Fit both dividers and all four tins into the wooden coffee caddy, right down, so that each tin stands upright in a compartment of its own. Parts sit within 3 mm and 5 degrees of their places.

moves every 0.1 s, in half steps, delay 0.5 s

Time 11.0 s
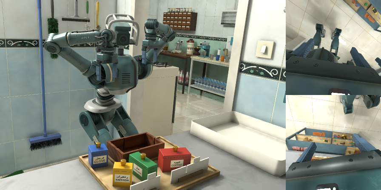C515 R458569579501600500558500582110e386530595 L514554633499600500443500418110e546513700

hold
R500496500 L500496500
R500484500e500484500 L500484500e500484500
R500470500e500468500 L500470500e500468500
R500458500e500458500 L500458500e500458500
R500450500e501456502 L500450500e497458499
R500452500e501458502 L500452500e497460499
R500458500e500460500 L500458500e500460500
R500462500e500460500 L500462500e500460500
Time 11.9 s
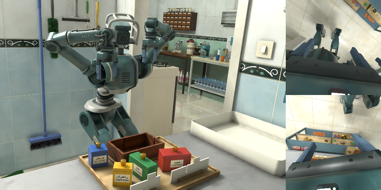C515 R458567579501600500558500582110e386529595 L514552633499600500443500418110e545512700

R500462500e500460500 L500462500e500460500
R500460500e500460500 L500460500e500460500
R500460500e500460500 L500460500e500460500
R500460500e500462500 L500462500e500460500
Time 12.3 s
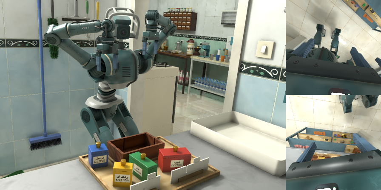C515 R458556579501600500558500582110e386519595 L514541633499600500443500418110e545503700

R500462500e499460498 L500462500e500460500
R500468500e499462498 L500468500e503460501
R500480500e497470497 L500480500e504468501
L500492500
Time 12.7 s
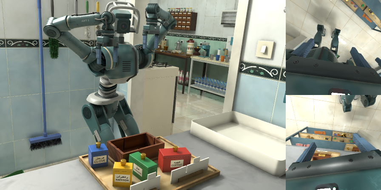C515 R458548579500600500558500582110e386510595 L514532633499600500443500418110e545494700

hold
hold
hold
hold
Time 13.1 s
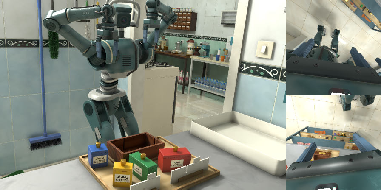C515 R458540579501600500558500582110e386502595 L514525633499600500443500418110e545485700

hold
B501497503
B501493506
B502489510
B503486514
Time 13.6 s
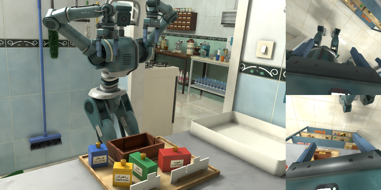C515 R458540579501600500558500582110e386500595 L514525633499600500443500418110e546483700

B504482518
B505479521
B505475524
B506472527
B507470529
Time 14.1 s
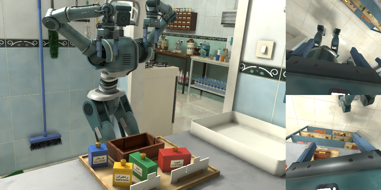C515 R459540577501600500556500583110e386500591 L513525632499600500444500417110e544483699

B507468531
B507466533
B508464535
B509464536
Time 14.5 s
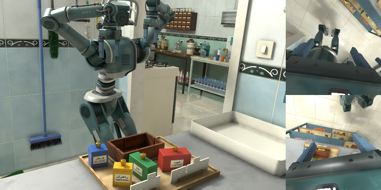C515 R462540568500600500551500586110e389500577 L513524626499600500449500414110e540483696

B509464536
B508463536
B508463536
B508464535
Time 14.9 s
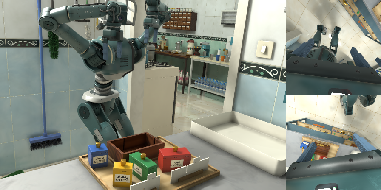C515 R468539555500600500542500591110e394500557 L513524618499600500458500409110e533483689

B508465534
B508466533
B507468531
B506471529
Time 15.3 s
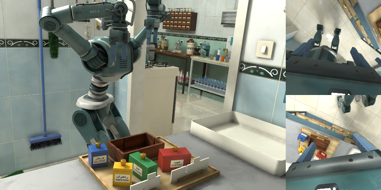C515 R475540543500600500533500594110e403500535 L514525610499600500467500406110e526483682

B506474526
B505477523
B504479520
B503483516
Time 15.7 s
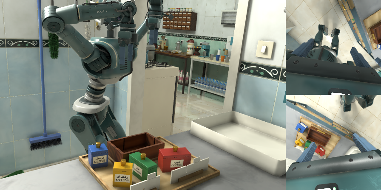C515 R484540530500600500523500597110e413500515 L516524600499600500477500403110e520483673

B503487513
B502491509
B501495505
hold
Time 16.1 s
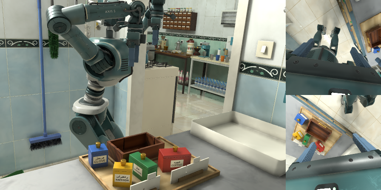C515 R494540519500600500514500599110e423500500 L518524593499600500487500401110e516483667

hold
hold
hold
hold
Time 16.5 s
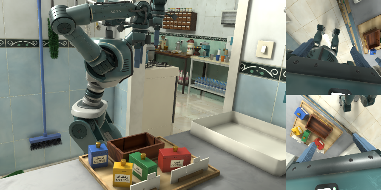C515 R498540515500600500509500600110e428500493 L520525589499600500491500400110e514483663

R517506480500498500460
R535516459500494500460
R554526440500490500460
R565534428500486500460
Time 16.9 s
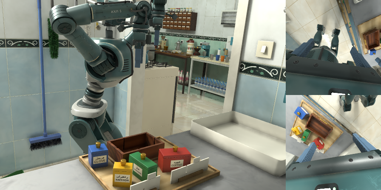C515 R498540515500600500509500600110e428500492 L520524589499600500491500400110e514483663

R568542425500480500460
R567548423499478498460
R567556423497478499460
R565560424497478499460e556520479
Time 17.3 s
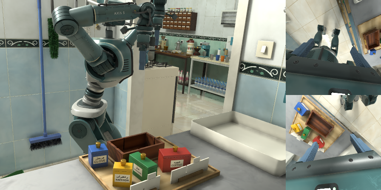C515 R503542509500600500506500600091e431501490 L519524589500600500491500400110e514483663

R564564426497476499467e556518484
R563566429499476498500
R562572431500478500500
R558576433497478499500
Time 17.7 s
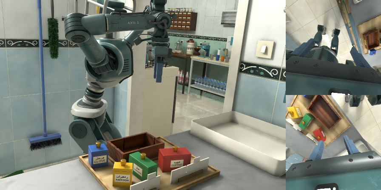C515 R519551492500600501491499600055e443506483 L519524589500600500491500400110e514483663

R556580435497476499500
R554584440499476498500
R551586443499478498500
R546588449499478498500
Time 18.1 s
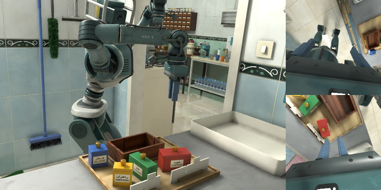C515 R533566477500600501474499597019e456511479 L519524589500600500491500400110e514483663

R537584460499480498500
R529578467499482498500
R521562480499486498500
R511548490499492498500
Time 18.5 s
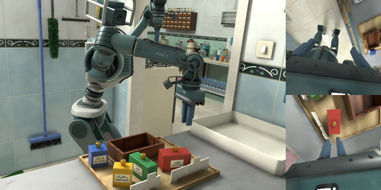C515 R545584463500600500458500591018e471515478 L519524589500600500491500400110e514483663

R506524498
hold
hold
hold
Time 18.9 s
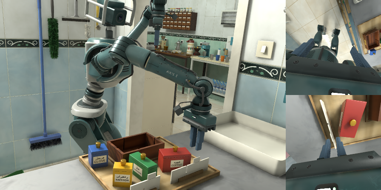C515 R553602455500600500445500584018e484523479 L520524589500600500491500400110e514483663

R503518501
R507536502
R507538502
R503530501499498498482
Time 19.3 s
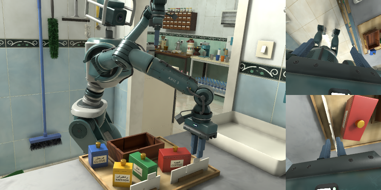C515 R554606454500600500444500583018e487526480 L519524589500600500491500400110e514483663

R500516500
hold
R500500500
R500496500
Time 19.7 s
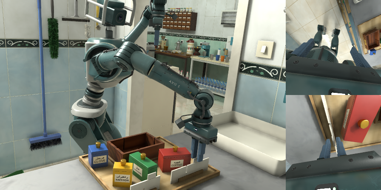C515 R555611454500600500444500583018e489528480 L520524589499600500491500400110e514483663

R500474500
R500448500
R500420500500500500500
R495406504e478458503
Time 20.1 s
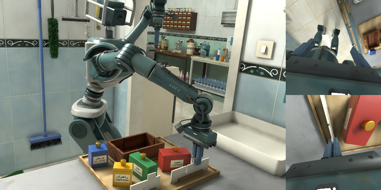C515 R555614455501600500443501582003e490529480 L519524589499600500491500400110e514483663

R469414521
R444436540
R431464546
R430484548e407532474
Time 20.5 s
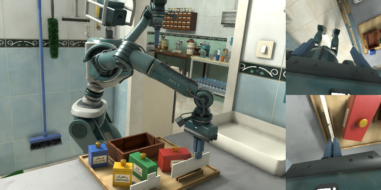C515 R555606455501600500443501582003e488527480 L520524589499600500491500400110e514483663

R437496544e418552476
R449500536e438550485
R459502530e457542491
R463502529e466512499
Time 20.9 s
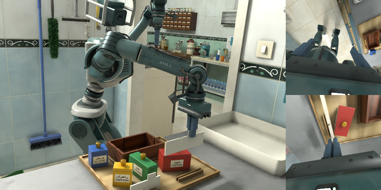C515 R546589460502600499443502582003e476519478 L519524589499600500491500400110e514483663

R465500528e469470508
R454502532e464440518
R431508546
R417514555
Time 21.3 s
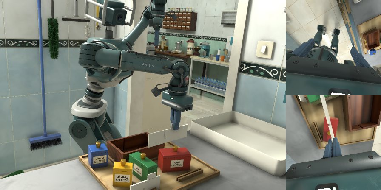C515 R533588468501600500443501582003e458528473 L519525589499600500491500400110e514483663

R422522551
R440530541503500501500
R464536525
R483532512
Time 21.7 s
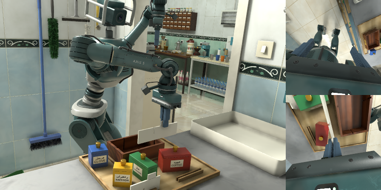C515 R523589475501600499444501583003e450524474 L520525589499600500491500400110e514483663

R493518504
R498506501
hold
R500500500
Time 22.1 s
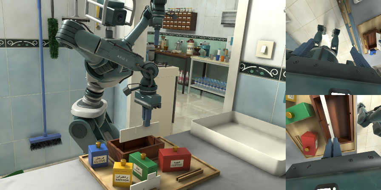C515 R508595485501600500444501583003e438512481 L519524589499600500491500400110e514483663

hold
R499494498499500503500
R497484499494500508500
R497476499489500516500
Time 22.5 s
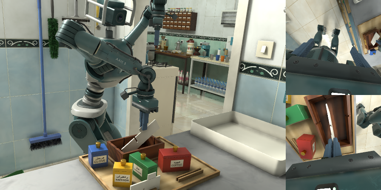C515 R506598486501600500444500583003e438512481 L519524589499600500491500400110e514483663

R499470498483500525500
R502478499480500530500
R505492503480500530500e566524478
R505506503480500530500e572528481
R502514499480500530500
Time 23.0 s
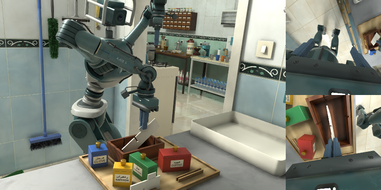C515 R506597485499600499444500583003e439511481 L519524589499600500491500400110e514483663

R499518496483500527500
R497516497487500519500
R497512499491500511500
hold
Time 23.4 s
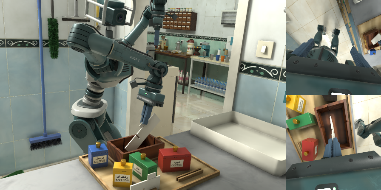C515 R506592486480597486444500583003e450514477 L519524589500600500491500400110e514483663

hold
hold
R498482501494500508500
R498464501489500516500
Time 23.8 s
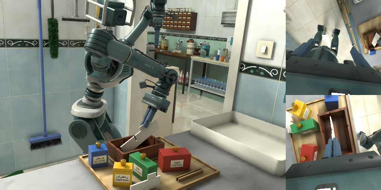C515 R506595485459587472444500583003e464517476 L520524589500600500491500400110e514483663

R503460503484500522500
R506470504482500527500
R505500503481500532500
R503526501481500532500
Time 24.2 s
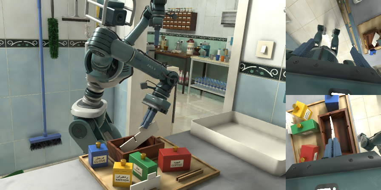C515 R506596485458586471444501583003e466517477 L519524589500600500491500400110e514483663

R500534500483498525500
R497526499487498517500
R497514499492500509500
hold
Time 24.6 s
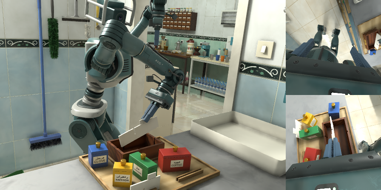C515 R507589486445574461443501582003e478509483 L519524589500600500491500400110e514483663

hold
R500504500
R500508500
R500510500
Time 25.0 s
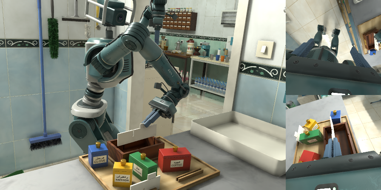C515 R507594486433556452443501582003e495511490 L520524589500600500491500400110e514483663

R500514500
R500522500
R500528500
R500534500
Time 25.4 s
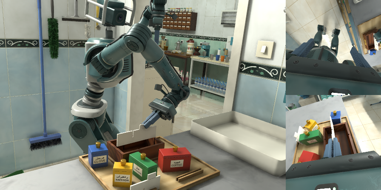C515 R507595486432555452443501582003e497512490 L519524589500600500491500400110e514483663

R500538500
R500536500
R500532500
R500524500
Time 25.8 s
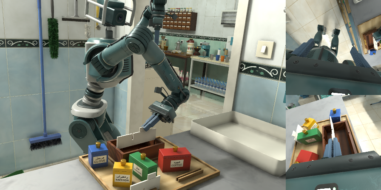C515 R507598486432555452443501582003e498514490 L519524589499600500491500400110e514483663

R500516500
hold
hold
hold
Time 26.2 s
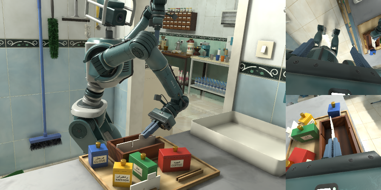C515 R507607486432555452443501582003e502519491 L520524589499600500491500400110e514483663

R500504500500500500511
hold
hold
hold
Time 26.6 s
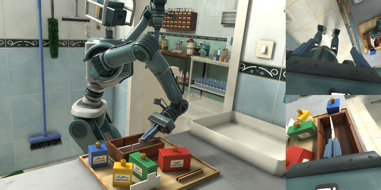C515 R507610486432555451443501582003e504521491 L519524589500600500491500400110e514483663

R502484499500500500504
R501458497
R499446479503500497500
R501454451508500491500
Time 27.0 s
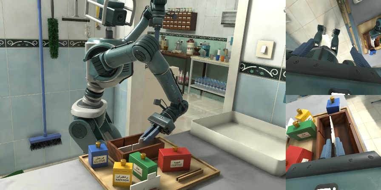C515 R507611486432555452443501582014e504521491 L520525589499600500491500400110e514483663

R503470432513500483500
R505484420517500475500
R504494417520500470500
R506500416521500468500
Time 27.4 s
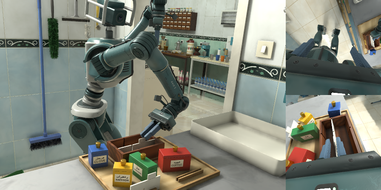C515 R507605485432555452443501582018e502518491 L520524589499600500491500400110e514483663

R508502415521500468500
R508504417521500468500
R508506417521500468500e436536483
R508508417519500468500e453528490
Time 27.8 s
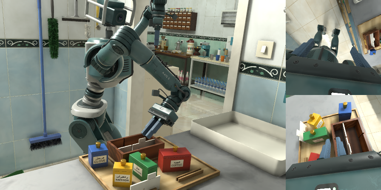C515 R508599470441570459443500582018e485515483 L520524589499600500491500400110e514483663

R508508417519500468500e462528494
R508510423521500468500e475532494
R508512434519500468500
R507514445518500471500
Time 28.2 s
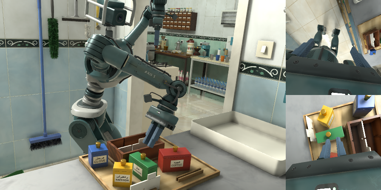C515 R510599452461588474444500583018e464522475 L519524589499600500491500400110e514483663

R506516456515500476500
R506520473510500484500
R503518484506500492500
R500508494501500497500
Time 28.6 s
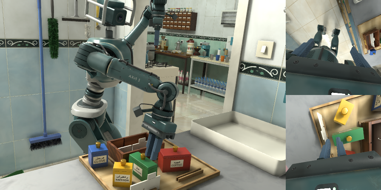C515 R512601434484598490444500583018e455529472 L519525589499600500491500400110e514483663

hold
hold
R501500502
R501512502
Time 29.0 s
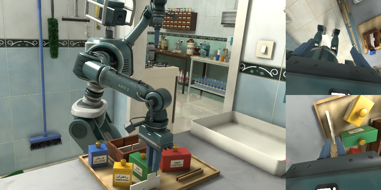C515 R513605426500600500444500583018e454537471 L519524589499600500491500400110e514483663

R501530502
R500540500
R500538500
R500526500499500498482
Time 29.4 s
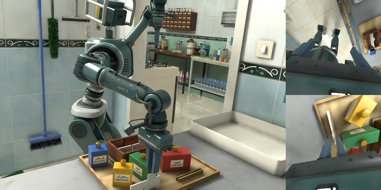C515 R513606426501600500444500583018e455538471 L519524589499600500491500400110e514483663

hold
hold
hold
hold
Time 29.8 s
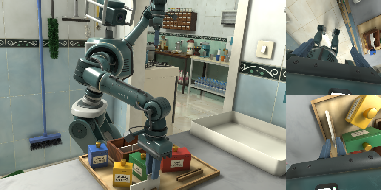C515 R513612426501600500444500583018e455542471 L520524589499600500491500400110e514483663

hold
R500486500
R500460500
R500430500
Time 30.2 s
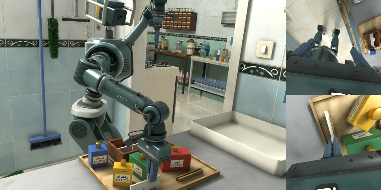C515 R513614426501600500444501583003e455543471 L519524589499600500491500400110e514483663

R501408502
R497408516500494500500
R487430544500484500500
R474454569501470502500
R467474587503452501500
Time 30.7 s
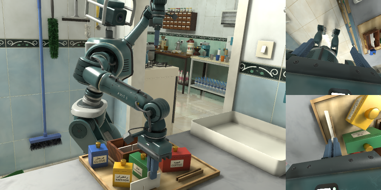C515 R513610426501600500444501583003e455540471 L520524589499600500491500400110e514483663

R466488595503436501500
R466496600500428500500
R467498597500428500500e450460533
R466502600503426501500e454468532
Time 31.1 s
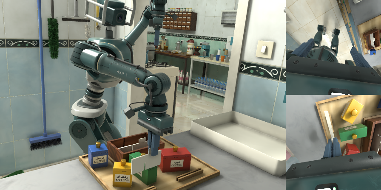C515 R512592430502600499439502579003e451526474 L520525589499600500491500400110e514483663

R469506597503426501500e459480528
R470512594500426500500
R472516587500428500500
R474524574501430502500
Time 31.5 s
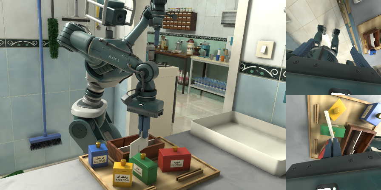C515 R504589450501600499411501546003e438513480 L519524589499600500491500400110e514483663

R482530554500438500500
R490532533502454499500
R495528516502474499500
R498516507500488500500
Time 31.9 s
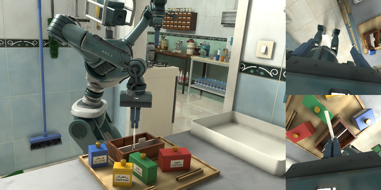C515 R497590471501600500400501492003e428507487 L520525589499600500491500400110e514483663

hold
hold
R497500499501502502500
R497502499
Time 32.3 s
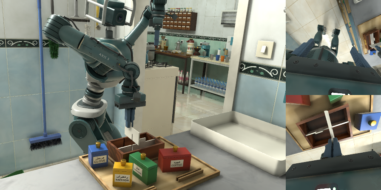C515 R492596484501600500414501448003e425508488 L519524589499600500491500400110e514483663

R500504500
R500506500
R500510500
R500514500
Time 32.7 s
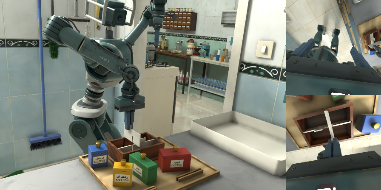C515 R492598485501600500417501444003e425509488 L519524589499600500491500400110e514483663

R502522499
R500528500
R500534500
R500538500
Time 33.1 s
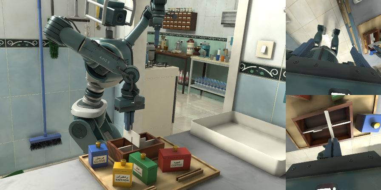C515 R492599485500600500417500444003e426509487 L519524589499600500491500400110e514483663

R500536500
R500530500
R500524500
R500516500
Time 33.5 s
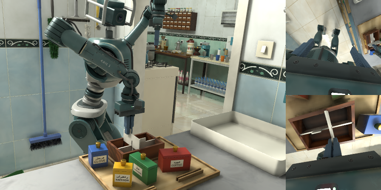C515 R492604484500600500417500444003e427510486 L520524589499600500491500400110e514483663

hold
R500502500
hold
hold
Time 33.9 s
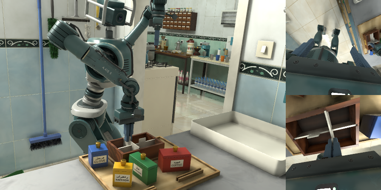C515 R492612484500600500417500444003e431513483 L520524589499600500491500400110e514483663

R500502500500500500511
hold
hold
hold
R500482500500500500524
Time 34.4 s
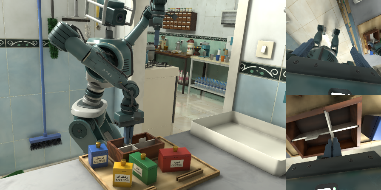C515 R492614484500600500417500444003e432514482 L519524589499600500491500400110e514483663

R500454500
R486436490500502500500
R461436471500506500500
R440452452500510500500
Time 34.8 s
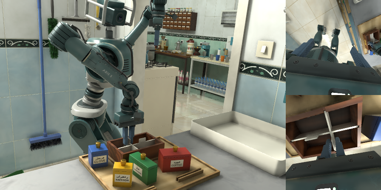C515 R492614484500600500417500444014e432514482 L520524589499600500491500400110e514483663

R422476442500514500500
R422494442500516500500
R427500446500518500500
R441506456501518502500
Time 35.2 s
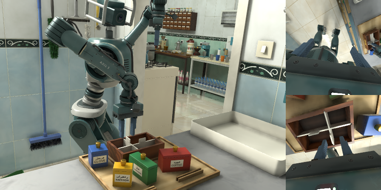C515 R489604483500600500416500445038e428510486 L520524589499600500491500400110e514483663

R458514468501514502500
R475514481498508501500
R489508491498504501500
hold
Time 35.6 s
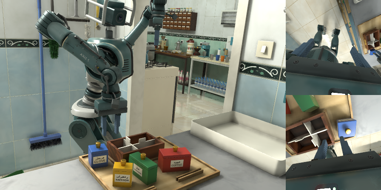C515 R473599471501600500411501455038e416505496 L519524589499600500491500400110e514483663

hold
hold
R501516502
R501532502
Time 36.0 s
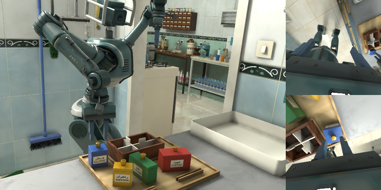C515 R465601464501600500407501463038e413506499 L520524589499600500491500400110e514483663

R500534500
R500526500
R500514500
hold
hold
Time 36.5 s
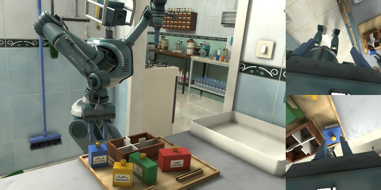C515 R465602464500600500407500463038e413506498 L519524589499600500491500400110e514483663

R500500500500500500462
hold
hold
hold
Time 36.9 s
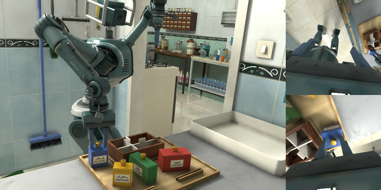C515 R465608464500600500407500463038e415508495 L519524589499600500491500400110e514483663

hold
hold
R500496500
R500474500
R500448500
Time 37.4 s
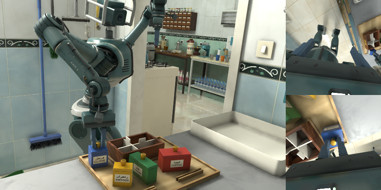C515 R465608464500600500407500463018e415508495 L519524589499600500491500400110e514483663

R503420501
R511406509500498500500e474488536
R537426530500490500500e472518511
R563452551500484500500e483546480
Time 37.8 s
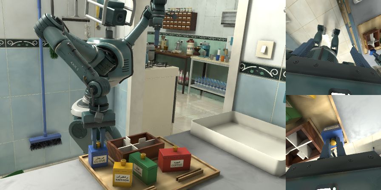C515 R465608464500600500407500463017e415508495 L519524589499600500491500400110e514483663

R571478555500480500500e503548463
R565496550500480500500e521528461
R551508540502482499500
R534514527502486499500
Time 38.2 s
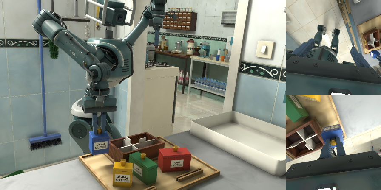C515 R466592465500600500407500463017e410504502 L519524589499600500491500400110e514483663

R517512513499492498500
hold
hold
hold
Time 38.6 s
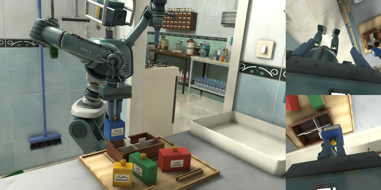C515 R480586477500600500413500450017e410512496 L520525589499600500491500400110e514483663

R498506501503500501500
R498512501
R498516501
R498522501
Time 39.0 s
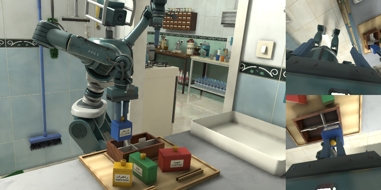C515 R485588480500600500417500444017e413513493 L519524589499600500491500400110e514483663

R500528500
R501532502
R500538500
R500542500
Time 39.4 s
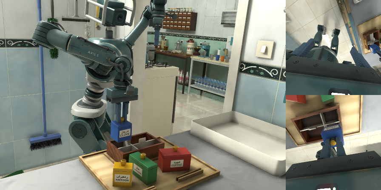C515 R484589480500600501417500444017e414514492 L519524589499600500491500400110e514483663

R500542500
R500536500
R500528500
R500518500
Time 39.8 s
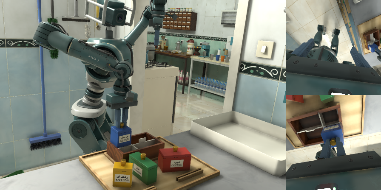C515 R484596481500600501417500444017e415515491 L520524589499600500491500400110e514483663

hold
hold
R500500500
R500502500500500500511
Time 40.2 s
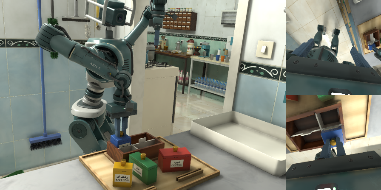C515 R484605480500600501417500444017e418516488 L520524589499600500491500400110e514483663

hold
hold
hold
R499492498500500500510
R500470494
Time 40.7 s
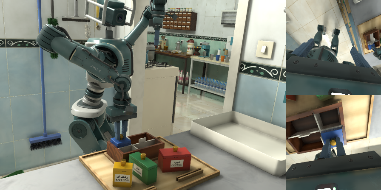C515 R484607480500600501417500444017e419516487 L519524589499600500491500400110e514483663

R501456479500504500500
R505464446500514500500
R510480415500526500500
R512492401500532500500
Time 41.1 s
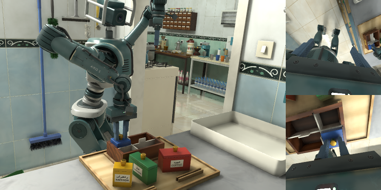C515 R484607480500600501417500444028e419517487 L520524589499600500491500400110e514483663

R511496399500536500500
R510498402498538501500
R511502406498540501500
R510506417498540501500
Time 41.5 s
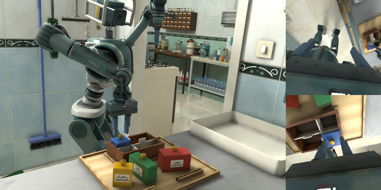C515 R485600474500600500414500449038e418516488 L519524589499600500491500400110e514483663

R507508430498536501500
R505510450500528500500
R504512467500520500500
R501508483
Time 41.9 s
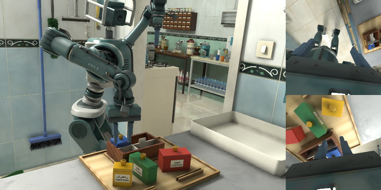C515 R487598456500600501405501469038e424519483 L519524589499600500491500400110e514483663

R501502496
R500500500497500499500
hold
hold
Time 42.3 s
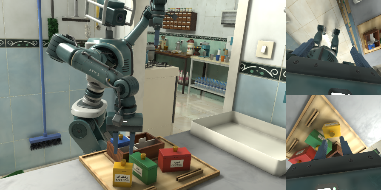C515 R490600438500600502400500499038e431524478 L519524589500600500491500400110e514483663

R500516500
R500532500
R500536500
R500526500500500500462
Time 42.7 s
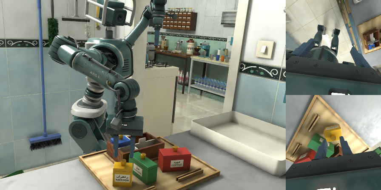C515 R490601436501600501400501504038e432525478 L519524589499600500491500400110e514483663

R501514502
R500504500
hold
hold
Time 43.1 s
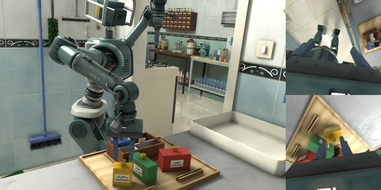C515 R490603435501600500400501504038e433526477 L519524589499600500491500400110e514483663

hold
R500496500
R500476500
R500450500
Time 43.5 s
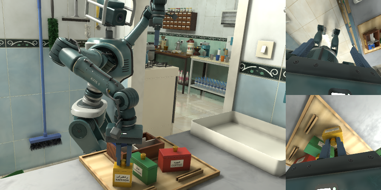C515 R490608435501600500400501504017e434527477 L519524589499600500491500400110e514483663

R501422502
R501408508500498500500
R503424535500490500500
R505448568500480500500
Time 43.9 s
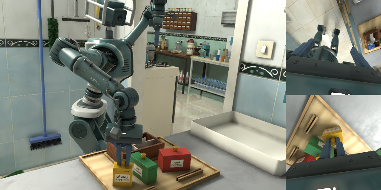C515 R490607435501600501400501504016e433527477 L520524589499600500491500400110e514483663

R507472590500464500500
R508490601500452500500
R508502594502448499500
R508508582503448501500
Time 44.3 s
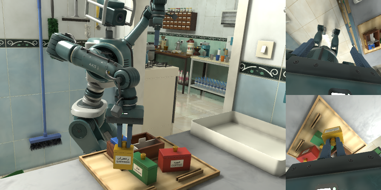C515 R490590437501600500400501502016e430523479 L520524589499600500491500400110e514483663

R506514563503454501500
R504514543502464499500
R501510521502480499500
R500504506500494500500
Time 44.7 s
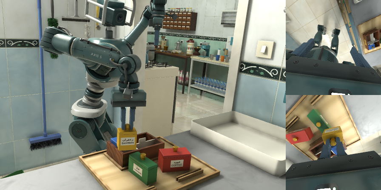C515 R491585457501600499404500473016e423518484 L519524589499600500491500400110e514483663

hold
hold
R502506499
R502512499
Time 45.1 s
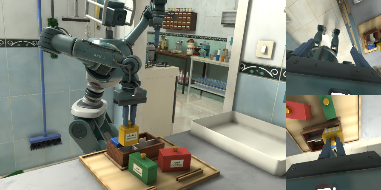C515 R492588469500600501417501445016e420518485 L520524589499600500491500400110e514483663

R499518498
R498522501
R500528500
R500532500
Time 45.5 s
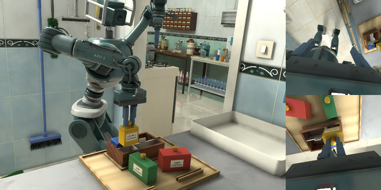C515 R492588469500600500417500444016e420518486 L519524589499600500491500400110e514483663

R500538500
R500542500
R500542500
R500538500
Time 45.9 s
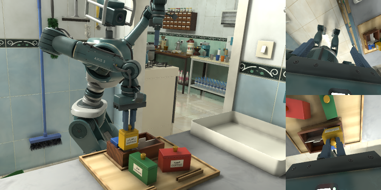C515 R492592469500600500417500444016e421519485 L519524589499600500491500400110e514483663

R500528500
R500516500
R500508500
hold
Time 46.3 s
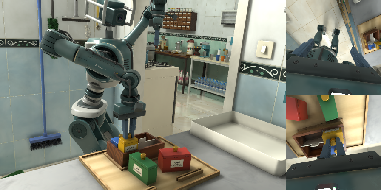C515 R492601469500600500417500444016e423520483 L519524589499600500491500400110e514483663

hold
hold
R500500500500498500511
hold
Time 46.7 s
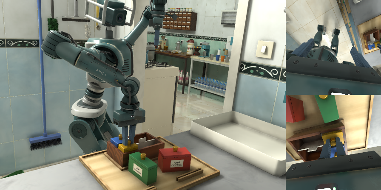C515 R492607469500600500417500444016e425521482 L520524589499600500491500400110e514483663

hold
hold
R503486497500502500511
R506460492
R517454469500498500500
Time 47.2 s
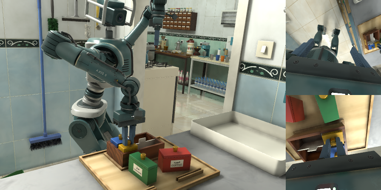C515 R492607469500600500417500444017e425521482 L519524589499600500491500400110e514483663

R536468438500496500500
R548488421500496500500
R545500424500494500500
R535506440500494500500
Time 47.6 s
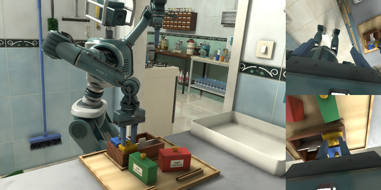C515 R492606469500600500417500444036e425521482 L519524589499600500491500400110e514483663

R527514455498496501500
R517516473
hold
hold
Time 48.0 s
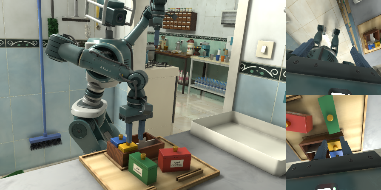C515 R499599457500600501418501442038e430525479 L520524589499600500491500400110e514483663

hold
R499500498
R499504498
R500518500
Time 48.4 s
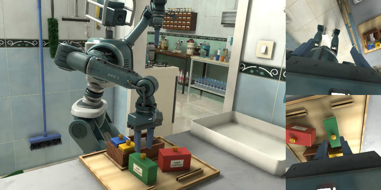C515 R505600448500600501420500440038e438531475 L520524589500600500491500400110e514483663

R500530500502498499500
R500532500
R500526500500500500462
R500516500
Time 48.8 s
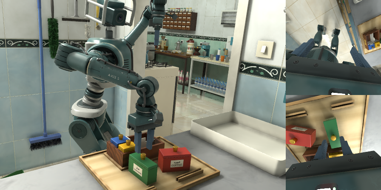C515 R506601447500600500420500440038e438531475 L520524589499600500491500400110e514483663

hold
hold
hold
hold
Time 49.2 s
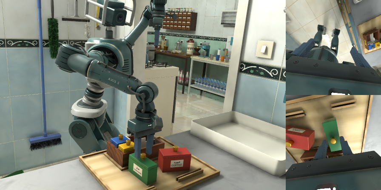C515 R506606447500600501421501439038e439532474 L520524589499600500491500400110e514483663

R500496500
R500474500
R500450500
R499432503499504498500
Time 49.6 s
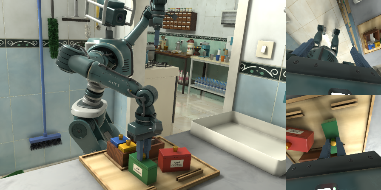C515 R506608447500600501421500439017e440532474 L519524589499600500491500400110e514483663

R500428506499510498500
R503430516500528500500
R505440528501544502500
R508452544500558500500e491498503
R510464556500566500500e491498503
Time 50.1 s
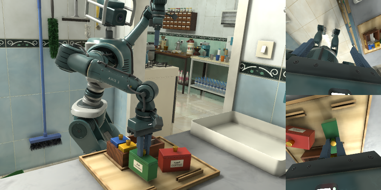C515 R506603447500600501421501439017e438531475 L520524589499600500491500400110e514483663

R510478562502570499500
R509488566502570499500
R511494566500570500500
R511498564500570500500
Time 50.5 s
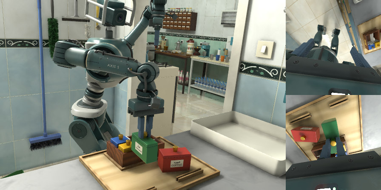C515 R506588450501600500410501456017e436528476 L520524589499600500491500400110e514483663

R511506558502570499500
R508508550502570499500
R507512542502568499500
R506516532500562500500
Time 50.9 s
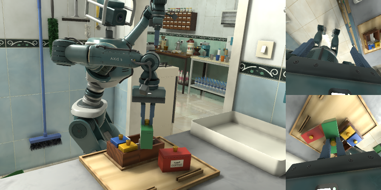C515 R508583464501600500400501506017e434527477 L520524589499600500491500400110e514483663

R504520520500546500500
R501518510502530499500
R499510504502514499500
R501502502500504500500
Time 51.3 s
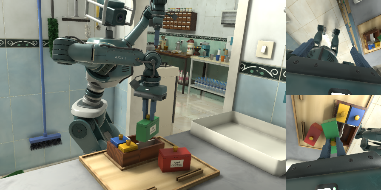C515 R510584477501600500417501556017e435526477 L520524589499600500491500400110e514483663

hold
hold
R498506501501500502500
R498512501
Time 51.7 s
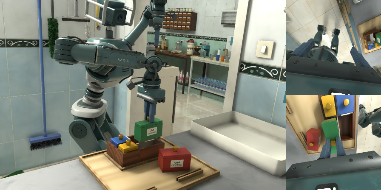C515 R511588481501600500442500582017e436526476 L520524589499600500491500400110e514483663

R500516500
R500520500
R500528500
R500534500
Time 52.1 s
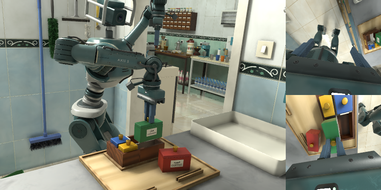C515 R511588482501600500444500583017e436526476 L520524589499600500491500400110e514483663

R500538500
R500542500
R500540500
R500536500
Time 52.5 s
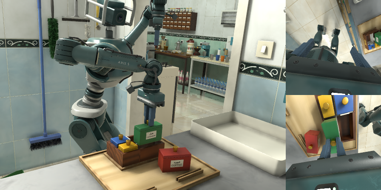C515 R511592482500600501444500583017e437526476 L520524589499600500491500400110e514483663

R500528500
R500518500
hold
R500500500
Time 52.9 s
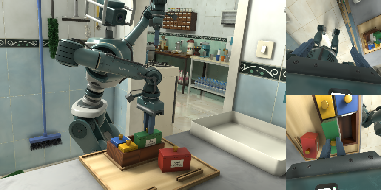C515 R511600482500600501444499583017e439527475 L520524589499600500491500400110e514483663

hold
hold
R500500500500500500511
hold
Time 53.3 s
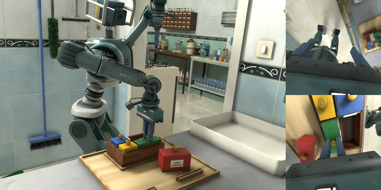C515 R511607481500600500444500583017e440529474 L520524589499600500491500400110e514483663

hold
hold
R502488499500500500510
R503464497
R518456484500506500500
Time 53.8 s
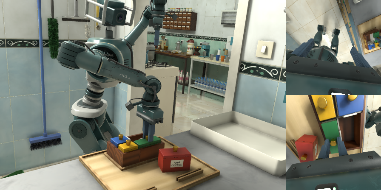C515 R511607481500600500444500583027e440529474 L519524589499600500491500400110e514483663

R547468463500514500500
R568484450500522500500
R573494446500526500500
R566500451500528500500
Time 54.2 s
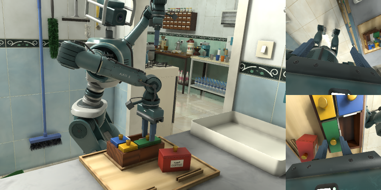C515 R511605481500600500444500583038e440528475 L520524589499600500491500400110e514483663

R557504456498530501500
R545508464498526501500
R534514474497522499500
R520512485497514499500
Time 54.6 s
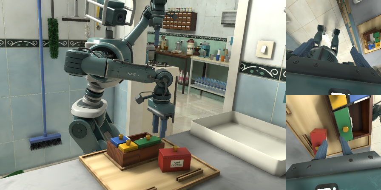C515 R520599475500600501452499588038e446534472 L519524589500600500491500400110e514483663

hold
hold
R500500500
hold
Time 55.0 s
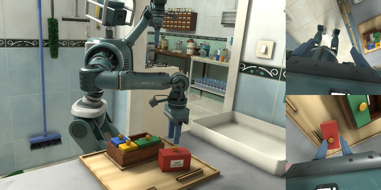C515 R534600465500600501474499596038e459548471 L520524589499600500491500400110e514483663

R500510500
R500526500
R499534498
R500532500
R500520500
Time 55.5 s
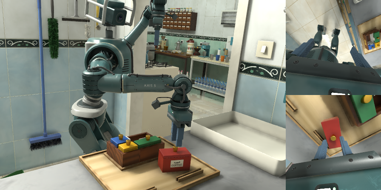C515 R535601464500600500478500597038e461550471 L519524589499600500491500400110e514483663

R498508501
hold
R500500500
R500500500500502500462
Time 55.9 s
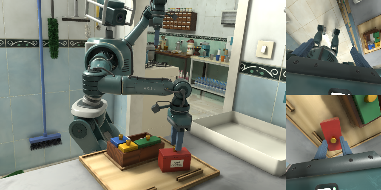C515 R535605463500600500478500597038e461551471 L519524589499600500491500400110e514483663

hold
hold
hold
hold
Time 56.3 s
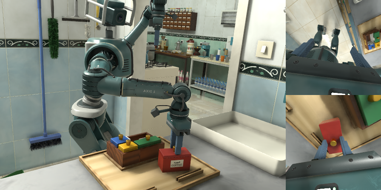C515 R535608463500600500478500597038e461551471 L519524589499600500491500400110e514483663

hold
R502488499
R500466500
R499438503499498498500
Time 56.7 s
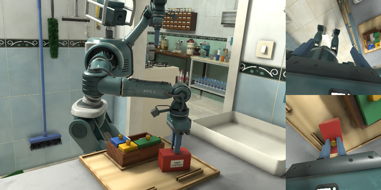C515 R535608464500600500478500598018e461551471 L519524589499600500491500400110e514483663

R495414504500494500500
R487404513500490500500
R476404523500486500500
R461416536500484500500
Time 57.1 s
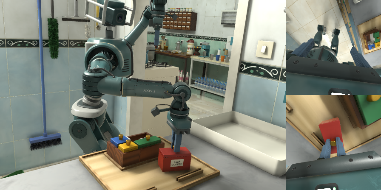C515 R535607463500600500478500598017e461551471 L520525589499600500491500400110e514483663

R447430549502484499500
R436452561500484500500
R428474568500484500500e425444514
R425496571501482502500
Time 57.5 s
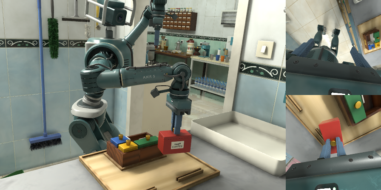C515 R534591465500600500474500597017e460548471 L520524589499600500491500400110e514483663

R428514568503484501500
R437532559503484501500
R452546545502484499500
R471550528500486500500
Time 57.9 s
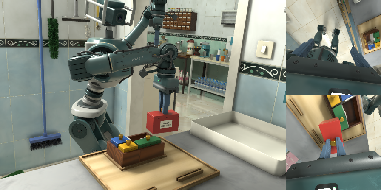C515 R523575475501600500462501593017e450539471 L520524589499600500491500400110e514483663

R485544513501490502500
R494532506
R499514503500498500500
hold
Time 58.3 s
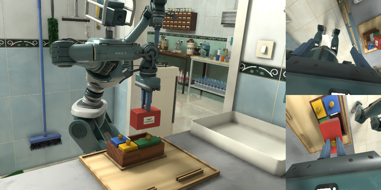C515 R506579490501600500450500586017e433528477 L519524589499600500491500400110e514483663

hold
hold
R500502500
R500510500
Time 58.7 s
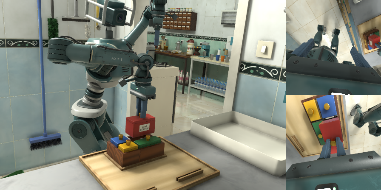C515 R503588493500600500445500583017e430526478 L520524589499600500491500400110e514483663

R500516500
R500520500
R500526500
R500532500
R500538500
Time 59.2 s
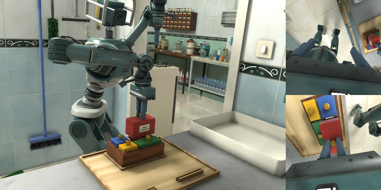C515 R503589493500600500444500583017e430526478 L520524589499600500491500400110e514483663

R500540500
R498540501
R498536501
R500526500
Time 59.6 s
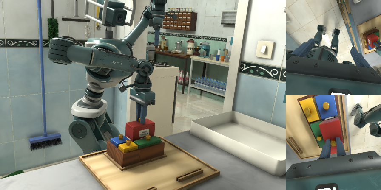C515 R503595493500600500444500583017e431526478 L520524589499600500491500400110e514483663

R500516500
R500508500
hold
hold
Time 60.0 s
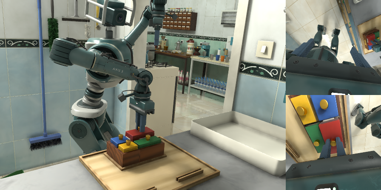C515 R503604493500600500444500583017e433527477 L520524589499600500491500400110e514483663

hold
R500502500500500500511
hold
hold
hold
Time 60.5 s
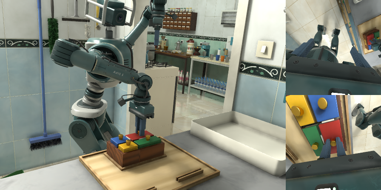C515 R503607493500600500444500583017e434527476 L519524589499600500491500400110e514483663

R500484500500500500512
R500458500
R500430500500500500540e482496508
R500412500500500500540e477500508
R500408500500500500540
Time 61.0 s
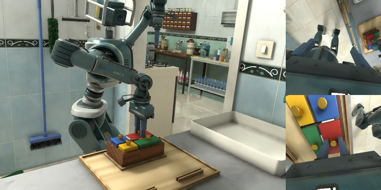C515 R503607493500600500444500583028e435527476 L520524589499600500491500400110e514483663

R500414500501500502540
R500426500501500502540
R500440500500500500534
R500460500
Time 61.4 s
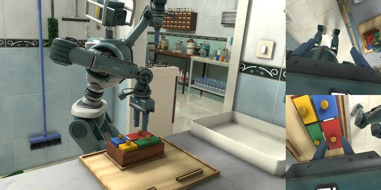C515 R503599493500600500444500583049e432526477 L519524589499600500491500400110e514483663

R500484500
R500498500
hold
hold
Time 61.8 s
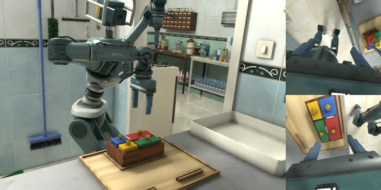C515 R503580493500600500444500583085e430526478 L520525589499600500491500400110e514483663

hold
hold
hold
hold
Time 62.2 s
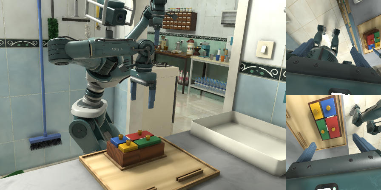C515 R503574493500600500444500583110e430527478 L520524589499600500491500400110e514483663

hold
hold
hold
hold
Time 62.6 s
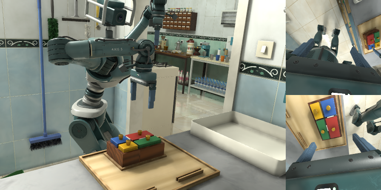C515 R503574493500600500444500583110e430527478 L519524589499600500491500400110e514483663

hold
hold
hold
hold
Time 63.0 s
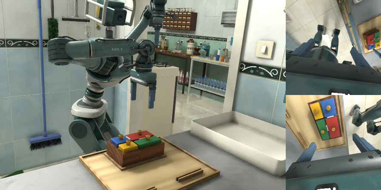C515 R503575493500600500444500583110e430527478 L519524589499600500491500400110e514483663

done
